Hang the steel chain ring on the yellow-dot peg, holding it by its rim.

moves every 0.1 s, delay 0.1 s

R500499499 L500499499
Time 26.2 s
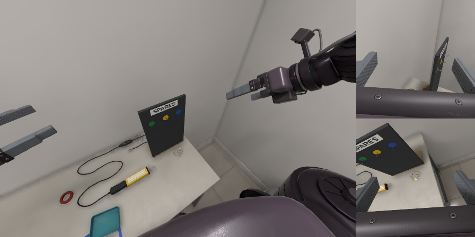C546 R549556328455573551588530536110e624541241 L417551301554507584584503446110e390593183 E479546

E511500
E536500
R501500499 E566500
E587501
E587501
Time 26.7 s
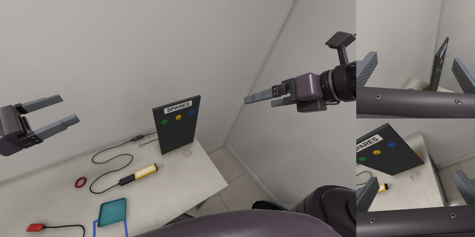C546 R565556318464573558593530520110e624541220 L431551314568507573573503432110e383593203 E489546

E565501
hold
L500500498
hold
hold
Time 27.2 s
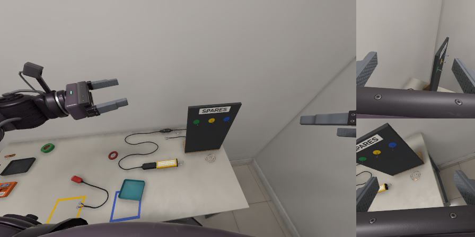C546 R587556297481573565595530494110e616541186 L456551330585507552552503414110e380593236 E505546

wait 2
L500499499
B499503500
B498510500
R498499498 B496520500
B494530500
B492540500
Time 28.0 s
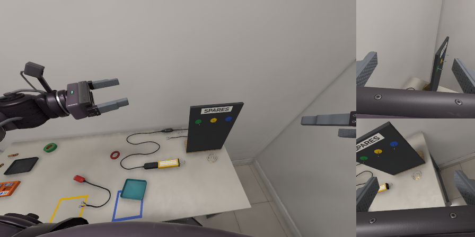C546 R587556297481573565595530494110e614541186 L456551330585508552551503414110e378593236 E505546

B490547500
B489553500
B488557500
B488559500
B488559500
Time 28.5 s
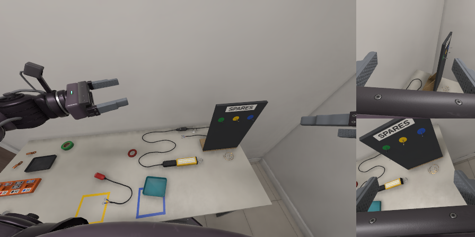C546 R587556297481573565595530494110e616541186 L456551330585507552551503414110e380593236 E505546

B488559500
B488557501
B489552501
B491546500
B492538500
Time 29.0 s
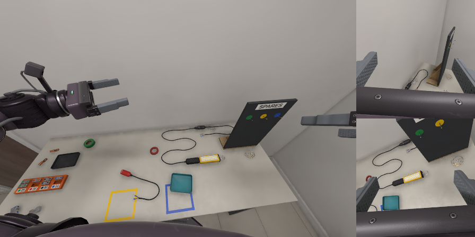C546 R587555297482573566595530494110e617541186 L457551330585507551551503414110e381593236 E505546

B494530500
B496520500
B498510500
hold
hold
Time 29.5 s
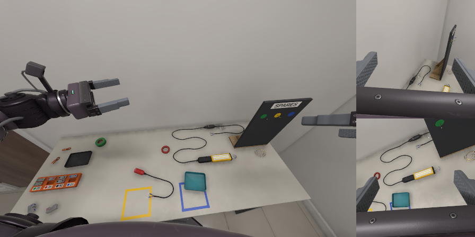C546 R588555297482573566595529494110e617541186 L457551330585507551551503414110e382592236 E505546

hold
hold
hold
R494504504500500499460
R491510511500501499460
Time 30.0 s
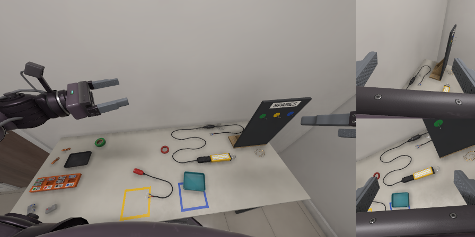C546 R587556297481573566595530494110e616541186 L456551330585507552551503414110e380593236 E505546

R489516517501501500460
R488518520501501500500e519508532
R489516518501502499500e527522546
R492512513501501499460e523528546
R493509509500501499466e517522540
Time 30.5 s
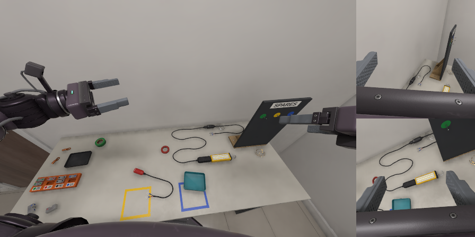C546 R581564307484573567595529492073e627547205 L456551330585507552551503414110e380592236 E505546

R493508508500501499500e511515536
R492508508e508512531
R492508509501500499500e505508526
R491511513501501498500e504502524 Le500500502
R486520522501502498500
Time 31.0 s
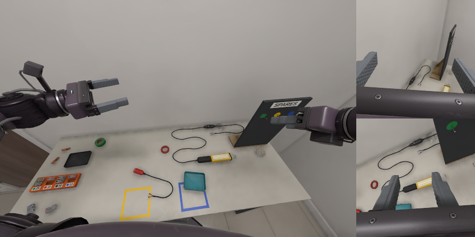C546 R577568312485573567596527491046e630553218 L456551330585507552551503414110e380592236 E505546

R480528529501502498500
R477531532500502498500
R478531533501503498500
R480532533502503498500e494487543
R484533533502503498500e491491543
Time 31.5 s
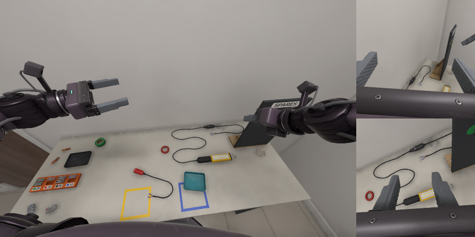C546 R567583328491573568596523488046e631547238 L457551330585507552552503414110e381593236 E505546

R488534532502504497500
R490538531502504496500
R494538532502505496500
R498539531503506495500
R502541530503506495500
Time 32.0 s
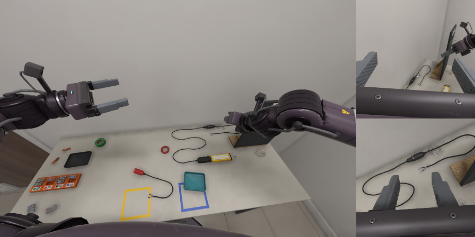C547 R561603346502571571597517481046e625546260 L456551329585507552552503414110e381593236 E505546

R505541529503507495500e483512530
R508541527503507494500e483513529
R509541527503507494500e481517526
R510542527503507494500e479517526
R511541528503506494500
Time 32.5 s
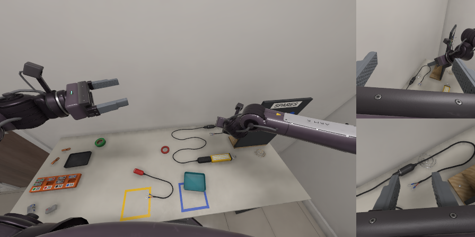C547 R564625363519566573595507469046e615553276 L456551329585507552552503414110e381593235 E505546

R512540529503505496500
R514539529502505497500
R515537529501503498500
R515533528501502499500
R514527524
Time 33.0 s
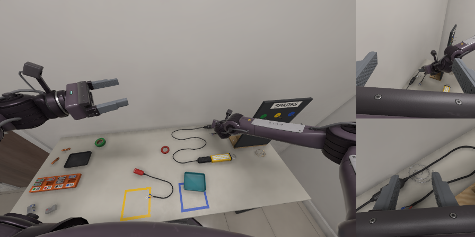C547 R571647380531561573592500461046e603562287 L456551329585507552552503414110e381593235 E505546

R511522518
R508515512
R505510507
hold
R501501499
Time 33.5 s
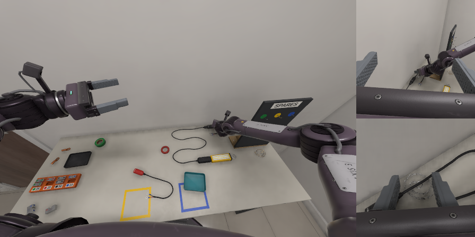C547 R576657390532560573592500460046e596567291 L456551329585507552552503414110e381593235 E505546

hold
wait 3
R501500498
R502500498
hold
hold
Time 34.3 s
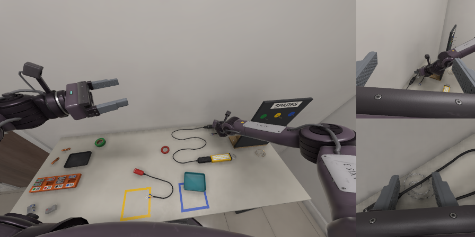C547 R576658390532560573592500460046e596568291 L456551329585507552551503414110e381593235 E505546

R497499497501499500460
R492500494501497500500
R488501492501495499500
R485501491501493499500
R482504490501492500500e498496502
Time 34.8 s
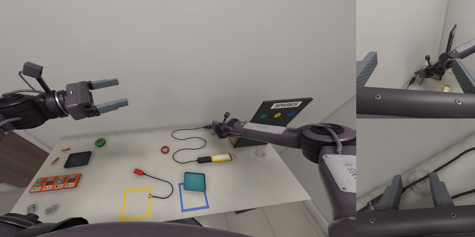C547 R573658388529559575593500464032e597567291 L456551329585507552551503414110e381593235 E505546

R482506490501492500500e495497504
R485510494501495500500
R491513497500498500500
R495511498500499500500
R498507498
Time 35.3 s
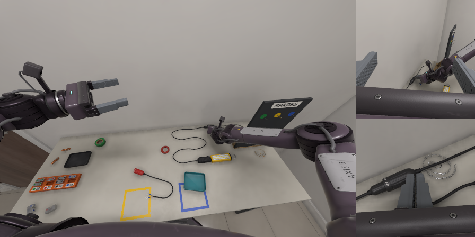C547 R565663385521559578597500474002e595567292 L457551329585507552551503414110e381593235 E505546

R499504498
hold
hold
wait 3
R501498499
hold
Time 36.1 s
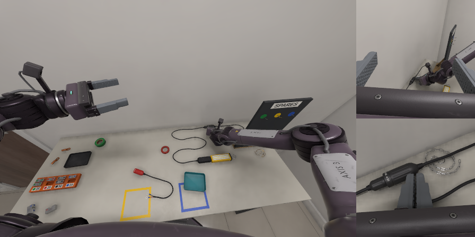C547 R564665384521558578597500474002e594569292 L456551329585507552551503414110e381593235 E505546

R501499499
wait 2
R501499500
R500499502
R500499503
R500500504
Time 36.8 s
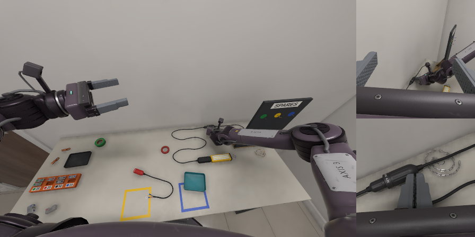C547 R564665385521558578597500474002e593569293 L456551329585507552551503414110e381593235 E505546

R500500504
R500499504
R500499505
R499500505
R500500505
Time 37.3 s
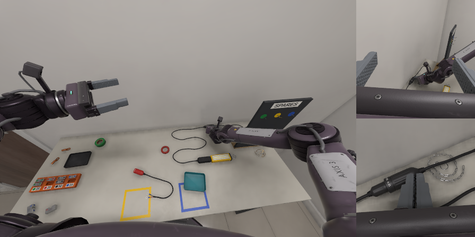C547 R564665388521558578597500474002e592569293 L456551329585507552551503414110e381593235 E505546

R500499504
R500499504
hold
hold
hold
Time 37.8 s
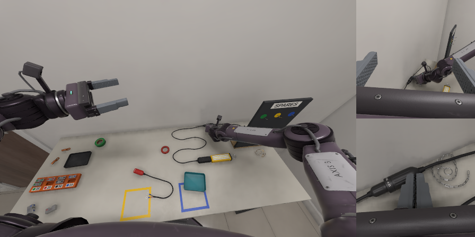C547 R563665391521558578597500474002e590570294 L456551329585507552551503414110e381593235 E505546

hold
hold
R501500499
R503501498
R505501496
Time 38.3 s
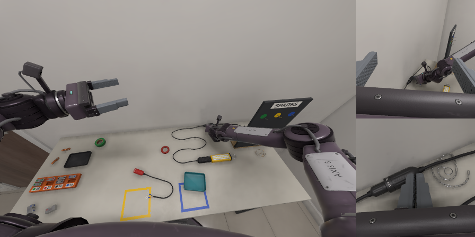C547 R563665391521558578597500474002e590570294 L456551329585507552551503414110e381593235 E505546

R506501495
R505501496500501500500
R505502496
R505502496
R505502496
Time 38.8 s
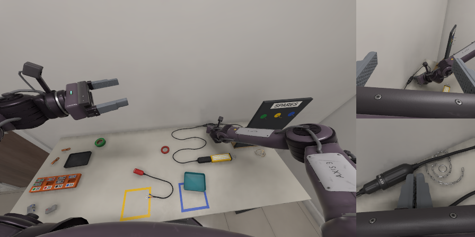C547 R565666389522558578596500473002e591571293 L456551329585507552551503414110e381593235 E505546

R506501496500501501500
R505502497
R502502498
R500502499
R500502499
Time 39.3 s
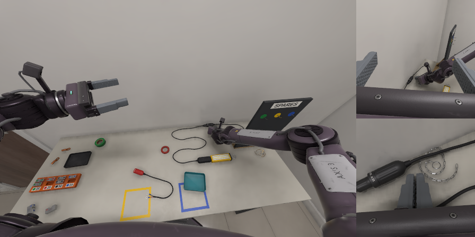C547 R567668388522559578596500473002e592571293 L456551329585507552551503414110e381593235 E505546

R501499499
hold
hold
hold
hold
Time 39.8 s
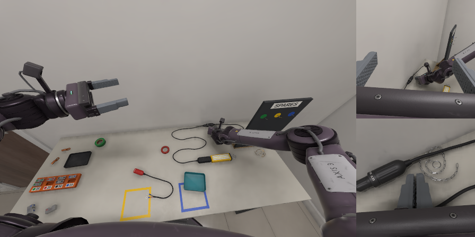C547 R568668388522559578596500472002e592571293 L456551329585507552551503414110e381593235 E505546

hold
R502496500
R504494500
R508494502
R511496504500499500500
R515497506e504503497
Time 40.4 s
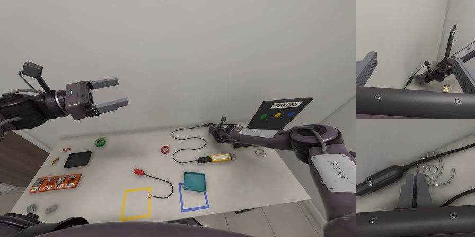C547 R570666389522559578596500473002e593570292 L456551329585507552551503414110e381593235 E505546

R517498506e505507495
R516499505e502506498
R513499505500500500500e499503500
R508501503
R504503501
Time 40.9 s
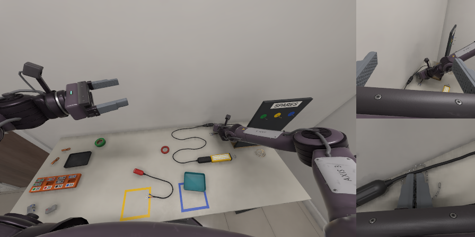C547 R577666393522559578596500473002e595571291 L456551329585507552551503414110e381593235 E505546

R501504499
R501502499
hold
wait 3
R499499498
hold
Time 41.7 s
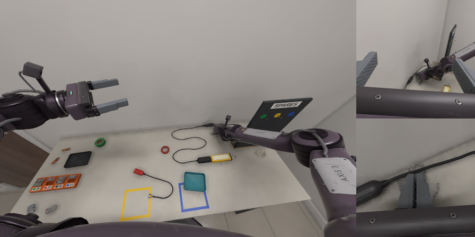C547 R578667393522559578596500473002e595572291 L456551329585507552551503414110e381593235 E505546

R500499499
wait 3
R502499499500500500515
R503500498
hold
hold
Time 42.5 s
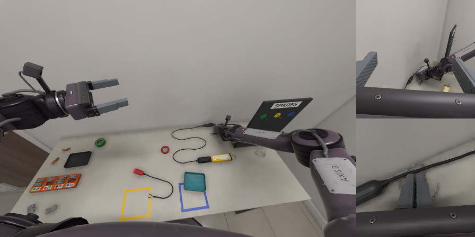C547 R578668393522559578596500473002e595572291 L456551329585507552551503414110e381593235 E505546

R501499499
hold
hold
hold
R499499500
R498499502
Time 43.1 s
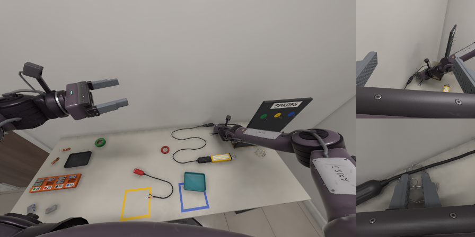C547 R578668393522559578596500473017e595572291 L456551329585507552551503414110e381593235 E505546

R498499502
R498499501
R498499500
hold
hold
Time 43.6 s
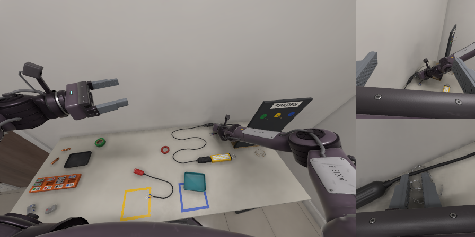C547 R577668394522559578596500473017e594573291 L456551329585507552551503414110e381593235 E505546

R501499499
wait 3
R501500499
R501500500
R501500501
R501500501
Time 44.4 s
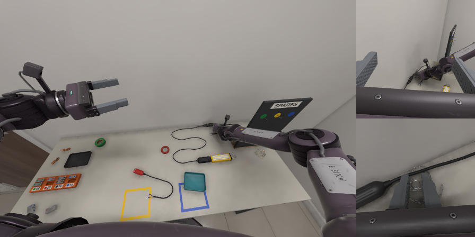C547 R577668394522559578596500473017e593573291 L456551329585507552551503414110e381593235 E505546

R501501500
R501501499
hold
hold
R501501499500500500495
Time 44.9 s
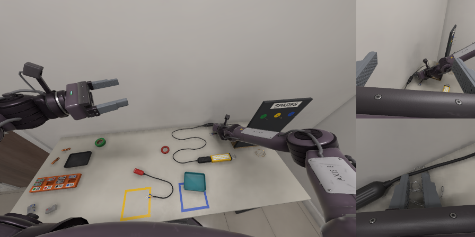C547 R577668395522559578596500473017e593574292 L456551329585507552551503414110e381593235 E505546

hold
hold
hold
hold
hold
R501499499
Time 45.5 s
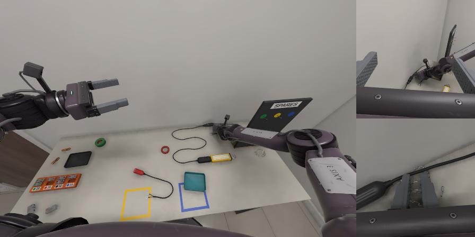C547 R577668395522559578596500473014e593574292 L457551329585507552551503414110e381593235 E505546

R501498499
R501496499
R501494498
R500492498
R499490498
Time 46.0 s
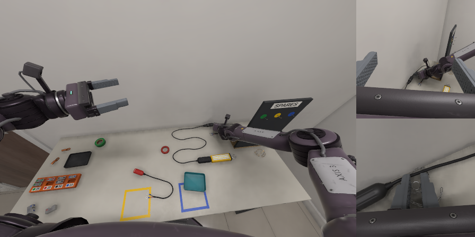C547 R577667394522559578596500473014e593573291 L456551329585507552551503414110e381593235 E505546

R498487496
R498483494
R497479491501500499500
R494479488
R494478487502500500500
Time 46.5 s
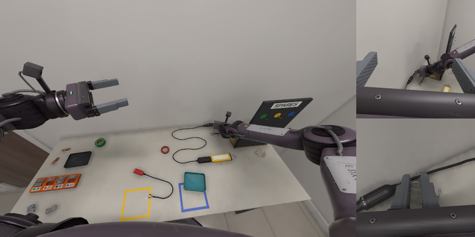C547 R575658391522558578596499473014e598568290 L456551329585507551551503414110e381593235 E505546

R494477487502500500500
R494477487
R494477488501500500500
R495480488502500499500
R495481489
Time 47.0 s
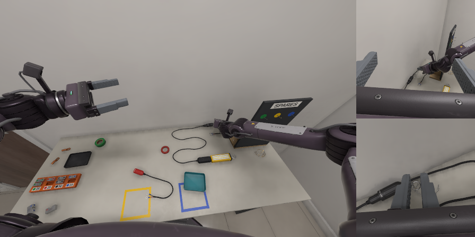C547 R571645384522555580596500473014e606560285 L456551329585507551551503414110e381593235 E505546

R496484490501499500500
R497487493
R499494495e500496500
R500498498e498496503
Re498500502
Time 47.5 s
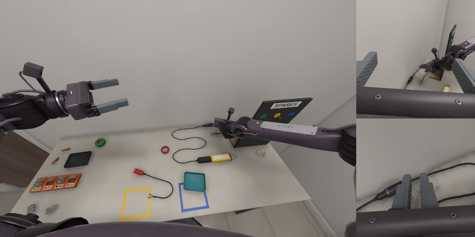C547 R570640381522555581597500474012e608558283 L456551329585507552551503414110e381593235 E505546

hold
hold
hold
hold
hold
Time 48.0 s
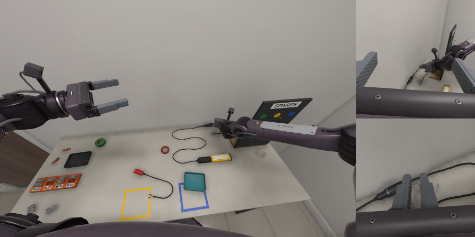C547 R570640381522555581597500474012e608558284 L456551329585507552551503414110e381593235 E505546

hold
hold
hold
hold
R500500499500500500538
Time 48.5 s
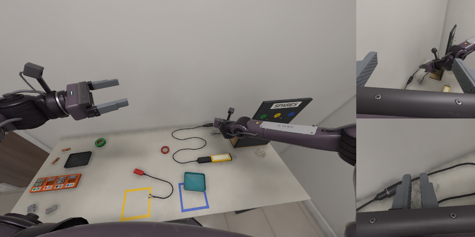C547 R570640381522555581597500474012e608557283 L456552329585507552551503414110e381593235 E505546

R498506499
R496514499499499500500
R493523499498498501500
R492528500
R492529499498499500500
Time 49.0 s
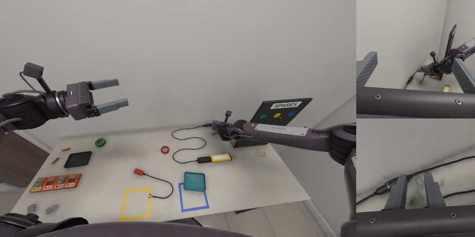C547 R567648382520557580597500476032e606560285 L456552329585507552551503414110e381593235 E505546

R492527499498499500500
R493522499499499501500
R495515499499499501500
R498507499
hold
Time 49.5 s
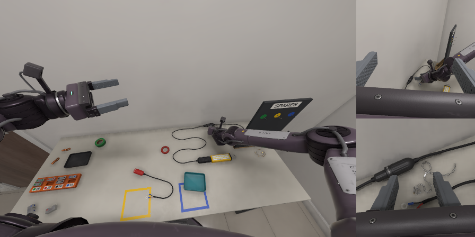C547 R564660382518559579597500477050e600567289 L456551329585507552551503414110e381593235 E505546

hold
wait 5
R500503497500502500460
R499506496501504500500
R498508496501505499500
R498508497501505499500
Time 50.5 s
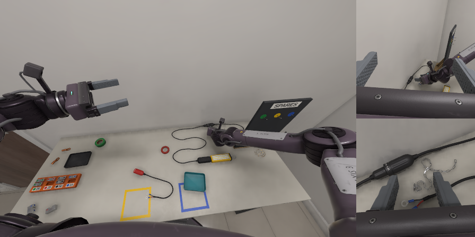C547 R563662381521559578597500475050e598569289 L456551329585507552551503414110e381593235 E505546

R498509498501504500500
R500507499501503500500
R500505500
R501503500
R502502500
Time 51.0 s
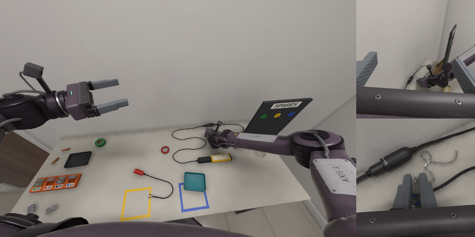C547 R562666381526557578595500468010e594574290 L456552329585507552551503414110e381593235 E505546

hold
hold
hold
R499499498500500500497
R498499498
R499499498
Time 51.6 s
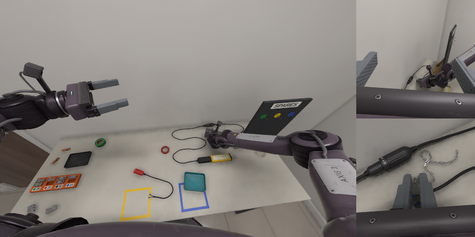C547 R563667381526557578595500468010e594574291 L456552329585507552551503414110e381593235 E505546

hold
hold
R501499499500500500497
hold
hold
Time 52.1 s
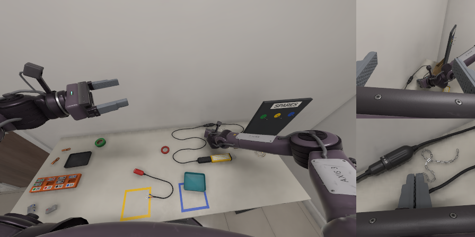C547 R562667381526557577595499468001e594574291 L456552329585507552551503414110e381593235 E505546

hold
hold
R501495499
R501489498
R501483498
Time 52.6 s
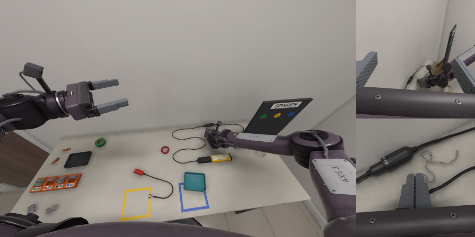C547 R562665381526558577595499468000e595573290 L456552329585507552551503414110e381593235 E505546

R501480498
R501479498
R501481498e505491499
R501488499e501494501
hold
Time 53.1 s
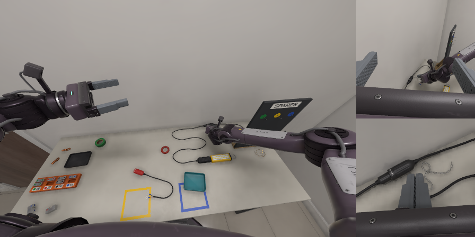C547 R562655380526557578595500468000e599569289 L456552329585507551551503414110e381593235 E505546

R501500499
hold
hold
hold
R500489495503500503500
R500478492506500505500
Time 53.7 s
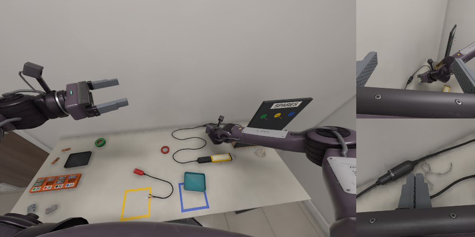C547 R562655380526557578595500468000e599568289 L456551329585507552551503414110e381593235 E505546

R501469490508500507500
R501463489510500509500
R501457487511501511500
R500454486512500512500
R500453485512500512500
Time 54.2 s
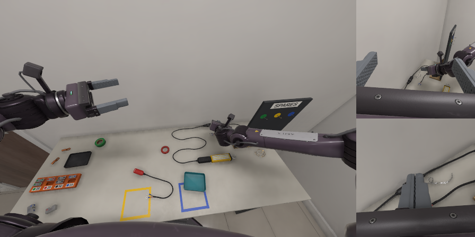C547 R562633374517545588592524470000e612557279 L456551329585507551551503414110e381593235 E505546

R500453484512500512500e520488477
R501455482512499513500e521498470
R503457479513498513500e522508467
R504460476513497514500e520513463
R506463474512496515500e518509461
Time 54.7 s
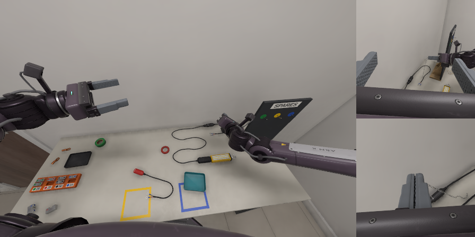C547 R562611365507529595585549479000e622555266 L456552329585507551551503414110e381593235 E505546

R507468472511495515500e515504459
R507472470510493515500e514504455
R508477468509492515500
R510480466509492515500
R511483466508491515500
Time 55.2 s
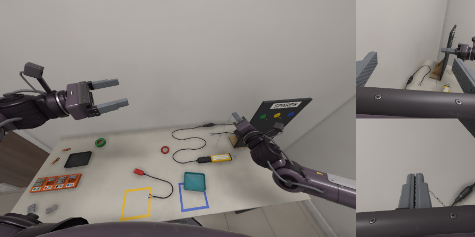C547 R566596349490511599568574499000e630558241 L456552329585507551551503414110e381593236 E505546

R512485467508491515500
R516489469507492516500
R521490473506493517500
R529492478506495517500
R536495483505496518500
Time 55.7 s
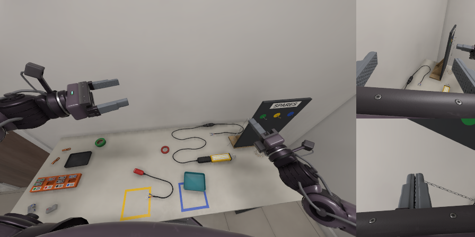C546 R576589333475492597541589518000e630554216 L456552330585507551551503414110e381593236 E505546

R542498490503498518500
R546501496502500517500
R546503500501501516500
R544503502500502515500
R538502502500502513500
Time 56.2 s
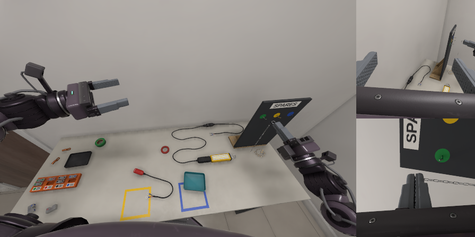C546 R600589330478481596510597522000e628552209 L456552330585507552551503414110e380593236 E505546

R530501501501501510500
R521501500501501507500
R513500500500501505500e502499507
R506499500
hold
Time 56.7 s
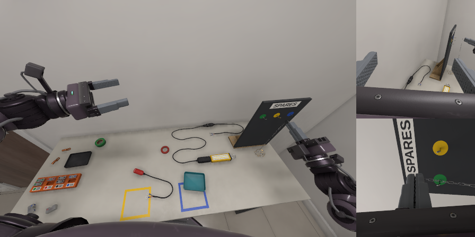C546 R613590331483477596495597522000e629552212 L456552330585507552551503414110e381593236 E505546

hold
hold
hold
hold
R498500498
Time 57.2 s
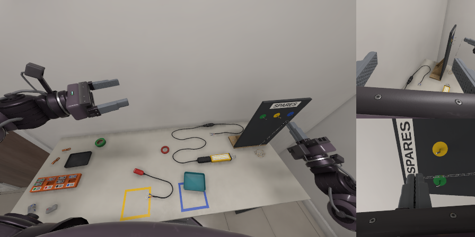C546 R613590331483477596496597522000e629552212 L456552330585507552551503414110e381593236 E505546

hold
hold
hold
hold
hold
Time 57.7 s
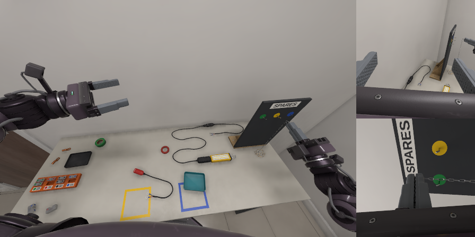C546 R612590330483477596496597522000e629552212 L456552330585507552551503414110e381593236 E505546

hold
hold
hold
hold
hold
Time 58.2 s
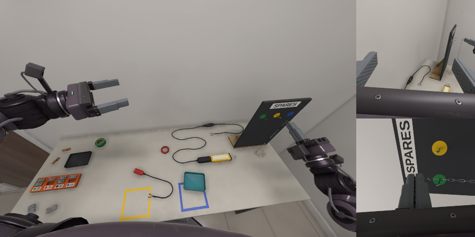C546 R612590330483477596496597522000e629552212 L456552330585507552551503414110e381593236 E505546

hold
hold
hold
hold
hold
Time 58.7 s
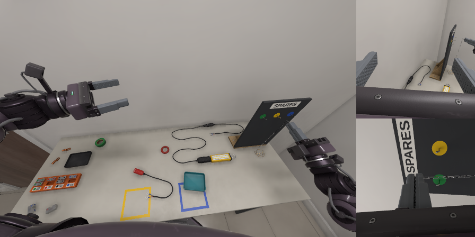C546 R612590330483477596496597522000e629552212 L456552330585507552551503414110e381593236 E505546

hold
hold
hold
hold
hold
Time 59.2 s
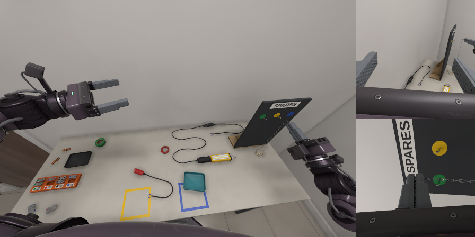C546 R612590330483477596496597522000e629552212 L456552330585507552551503414110e381593236 E505546

hold
hold
hold
hold
hold
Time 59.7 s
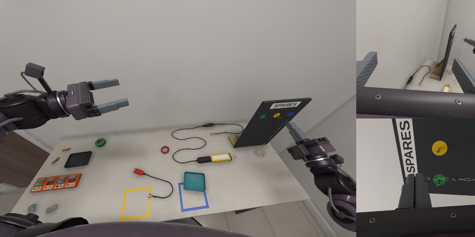C546 R612590330483477596496597522000e629552212 L456552330585507552551503414110e381593236 E505546

hold
hold
hold
hold
hold
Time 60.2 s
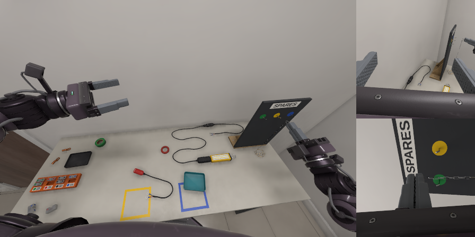C546 R612590330483477596496597522000e629552212 L456552330585507552551503414110e381593236 E505546

hold
hold
hold
hold
hold
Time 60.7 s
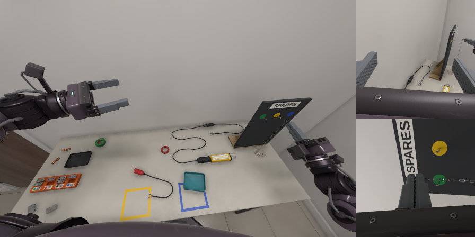C546 R612590330483477596496597522000e629552212 L456552330585507552551503414110e381593236 E505546

hold
hold
hold
hold
hold
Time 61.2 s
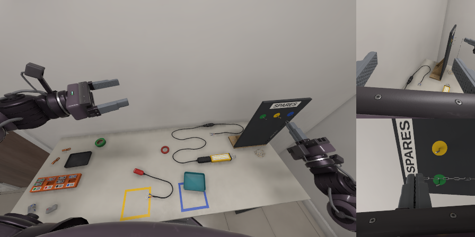C546 R612590330483477596496597522000e629552212 L456552330585507552551503414110e381593236 E505546

hold
hold
hold
hold
hold
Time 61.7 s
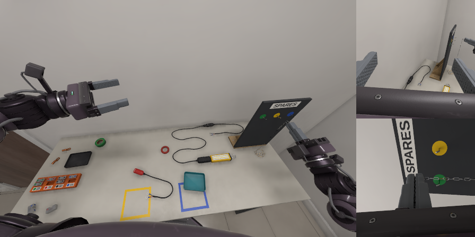C546 R612590330483477596496597522000e629552212 L456552330585507552551503414110e381593236 E505546

hold
R503501504
R506504508
R509506511
R510507513
R510507514
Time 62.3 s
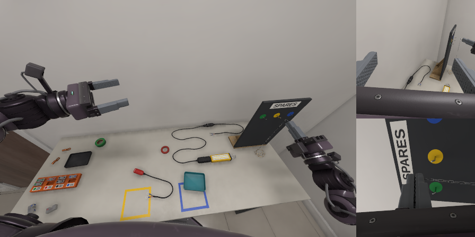C546 R616592335483477596496597522000e630554216 L456552330585507552551503414110e381593236 E505546

R509506513
R505504512
R501502511
R499501509500501500500
R498501506
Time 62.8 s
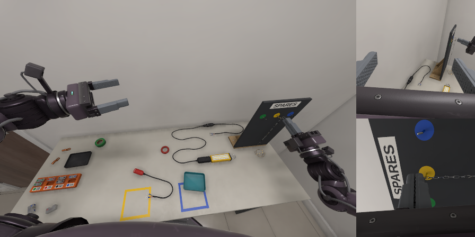C546 R619595342483477596496597522000e631556224 L456552330585507552551503414110e381593236 E505546

R498500503
hold
hold
hold
hold
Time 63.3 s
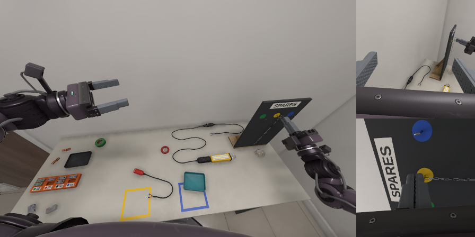C546 R618596343484477596496597522000e631557226 L456552330585507552551503414110e381593236 E505546

hold
hold
hold
hold
hold
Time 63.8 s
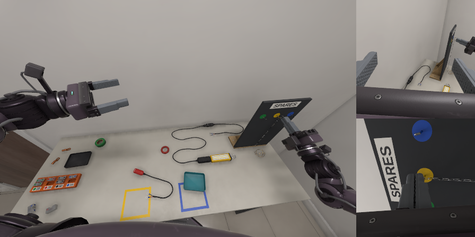C546 R618596343484477596496597522000e631557226 L456552330585507552551503414110e381593236 E505546

hold
hold
hold
hold
hold
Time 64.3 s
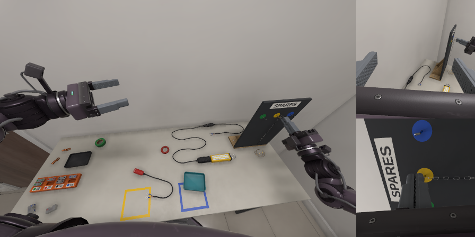C546 R618596343484477596496597522000e631557226 L456552330585507552551503414110e381593236 E505546

hold
hold
hold
hold
hold
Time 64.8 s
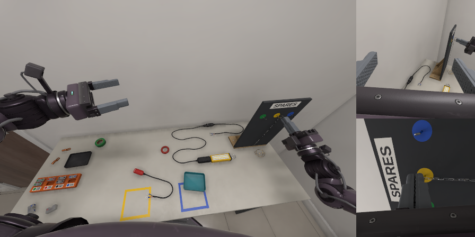C546 R618596343484477596496597522000e631557226 L456552330585507552551503414110e381593236 E505546

hold
hold
hold
R499501498
R498502498
R497503499
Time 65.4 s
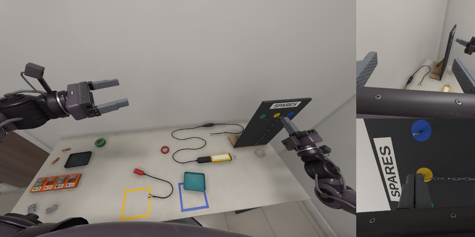C546 R618596343484478596496597522000e631557226 L456552330585507552551503414110e381593236 E505546

R498503500
R499503500
R499502500
hold
hold
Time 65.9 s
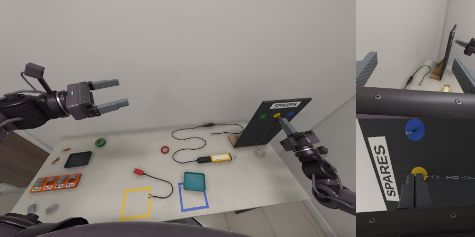C547 R618598344484477596496597522000e631557228 L456552330585507552551503414110e381593236 E505546

hold
R499499499500500500534
hold
hold
hold
hold
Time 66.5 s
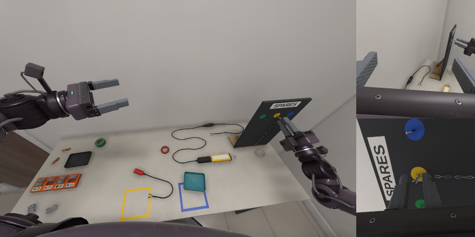C546 R618598344484478596496597522026e631558229 L456552330585507552551503414110e381593236 E505546

hold
R500499496
R500499493
R500499488
R501499481500500499500
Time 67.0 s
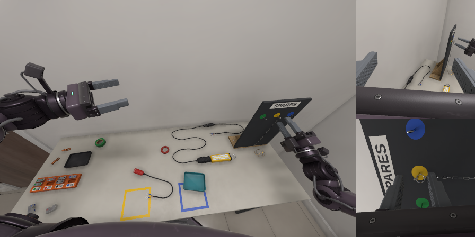C547 R618598342484478596496597522035e631557228 L456552330585507552551503414110e381593236 E505546

R503499475498500497500
R503498469495500495500
R503498468494500494500
R502498471495500494500
R502499477496500495500
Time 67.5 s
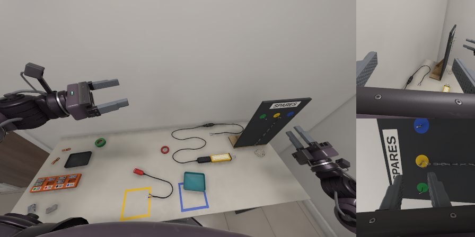C546 R620598328483486597503599515035e629552213 L456552330585507551551503414110e381593236 E505546

R501499483496501496500
R500499490498500497500
R500499495
R500500498500500500500
R500500499
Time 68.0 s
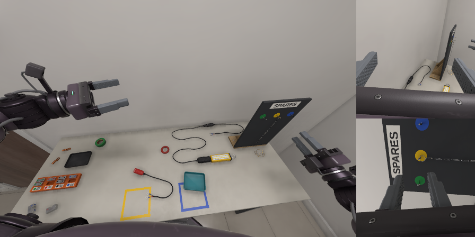C546 R620598321482491598509599511035e627547204 L456552330585507552551503414110e381593236 E505546

hold
hold
hold
hold
hold
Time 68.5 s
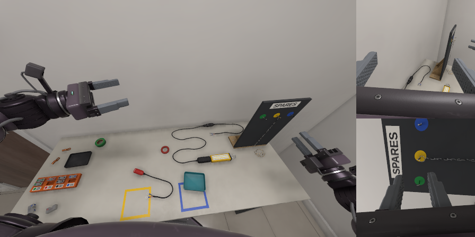C546 R620598322483491598509599511035e626547204 L456552330585507552551503414110e381593236 E505546

hold
hold
hold
hold
hold
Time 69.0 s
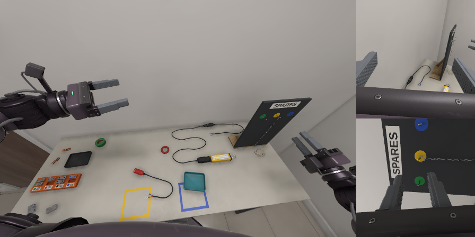C546 R620598322483491598509599511035e626547204 L456552330585507552551503414110e381593236 E505546

done
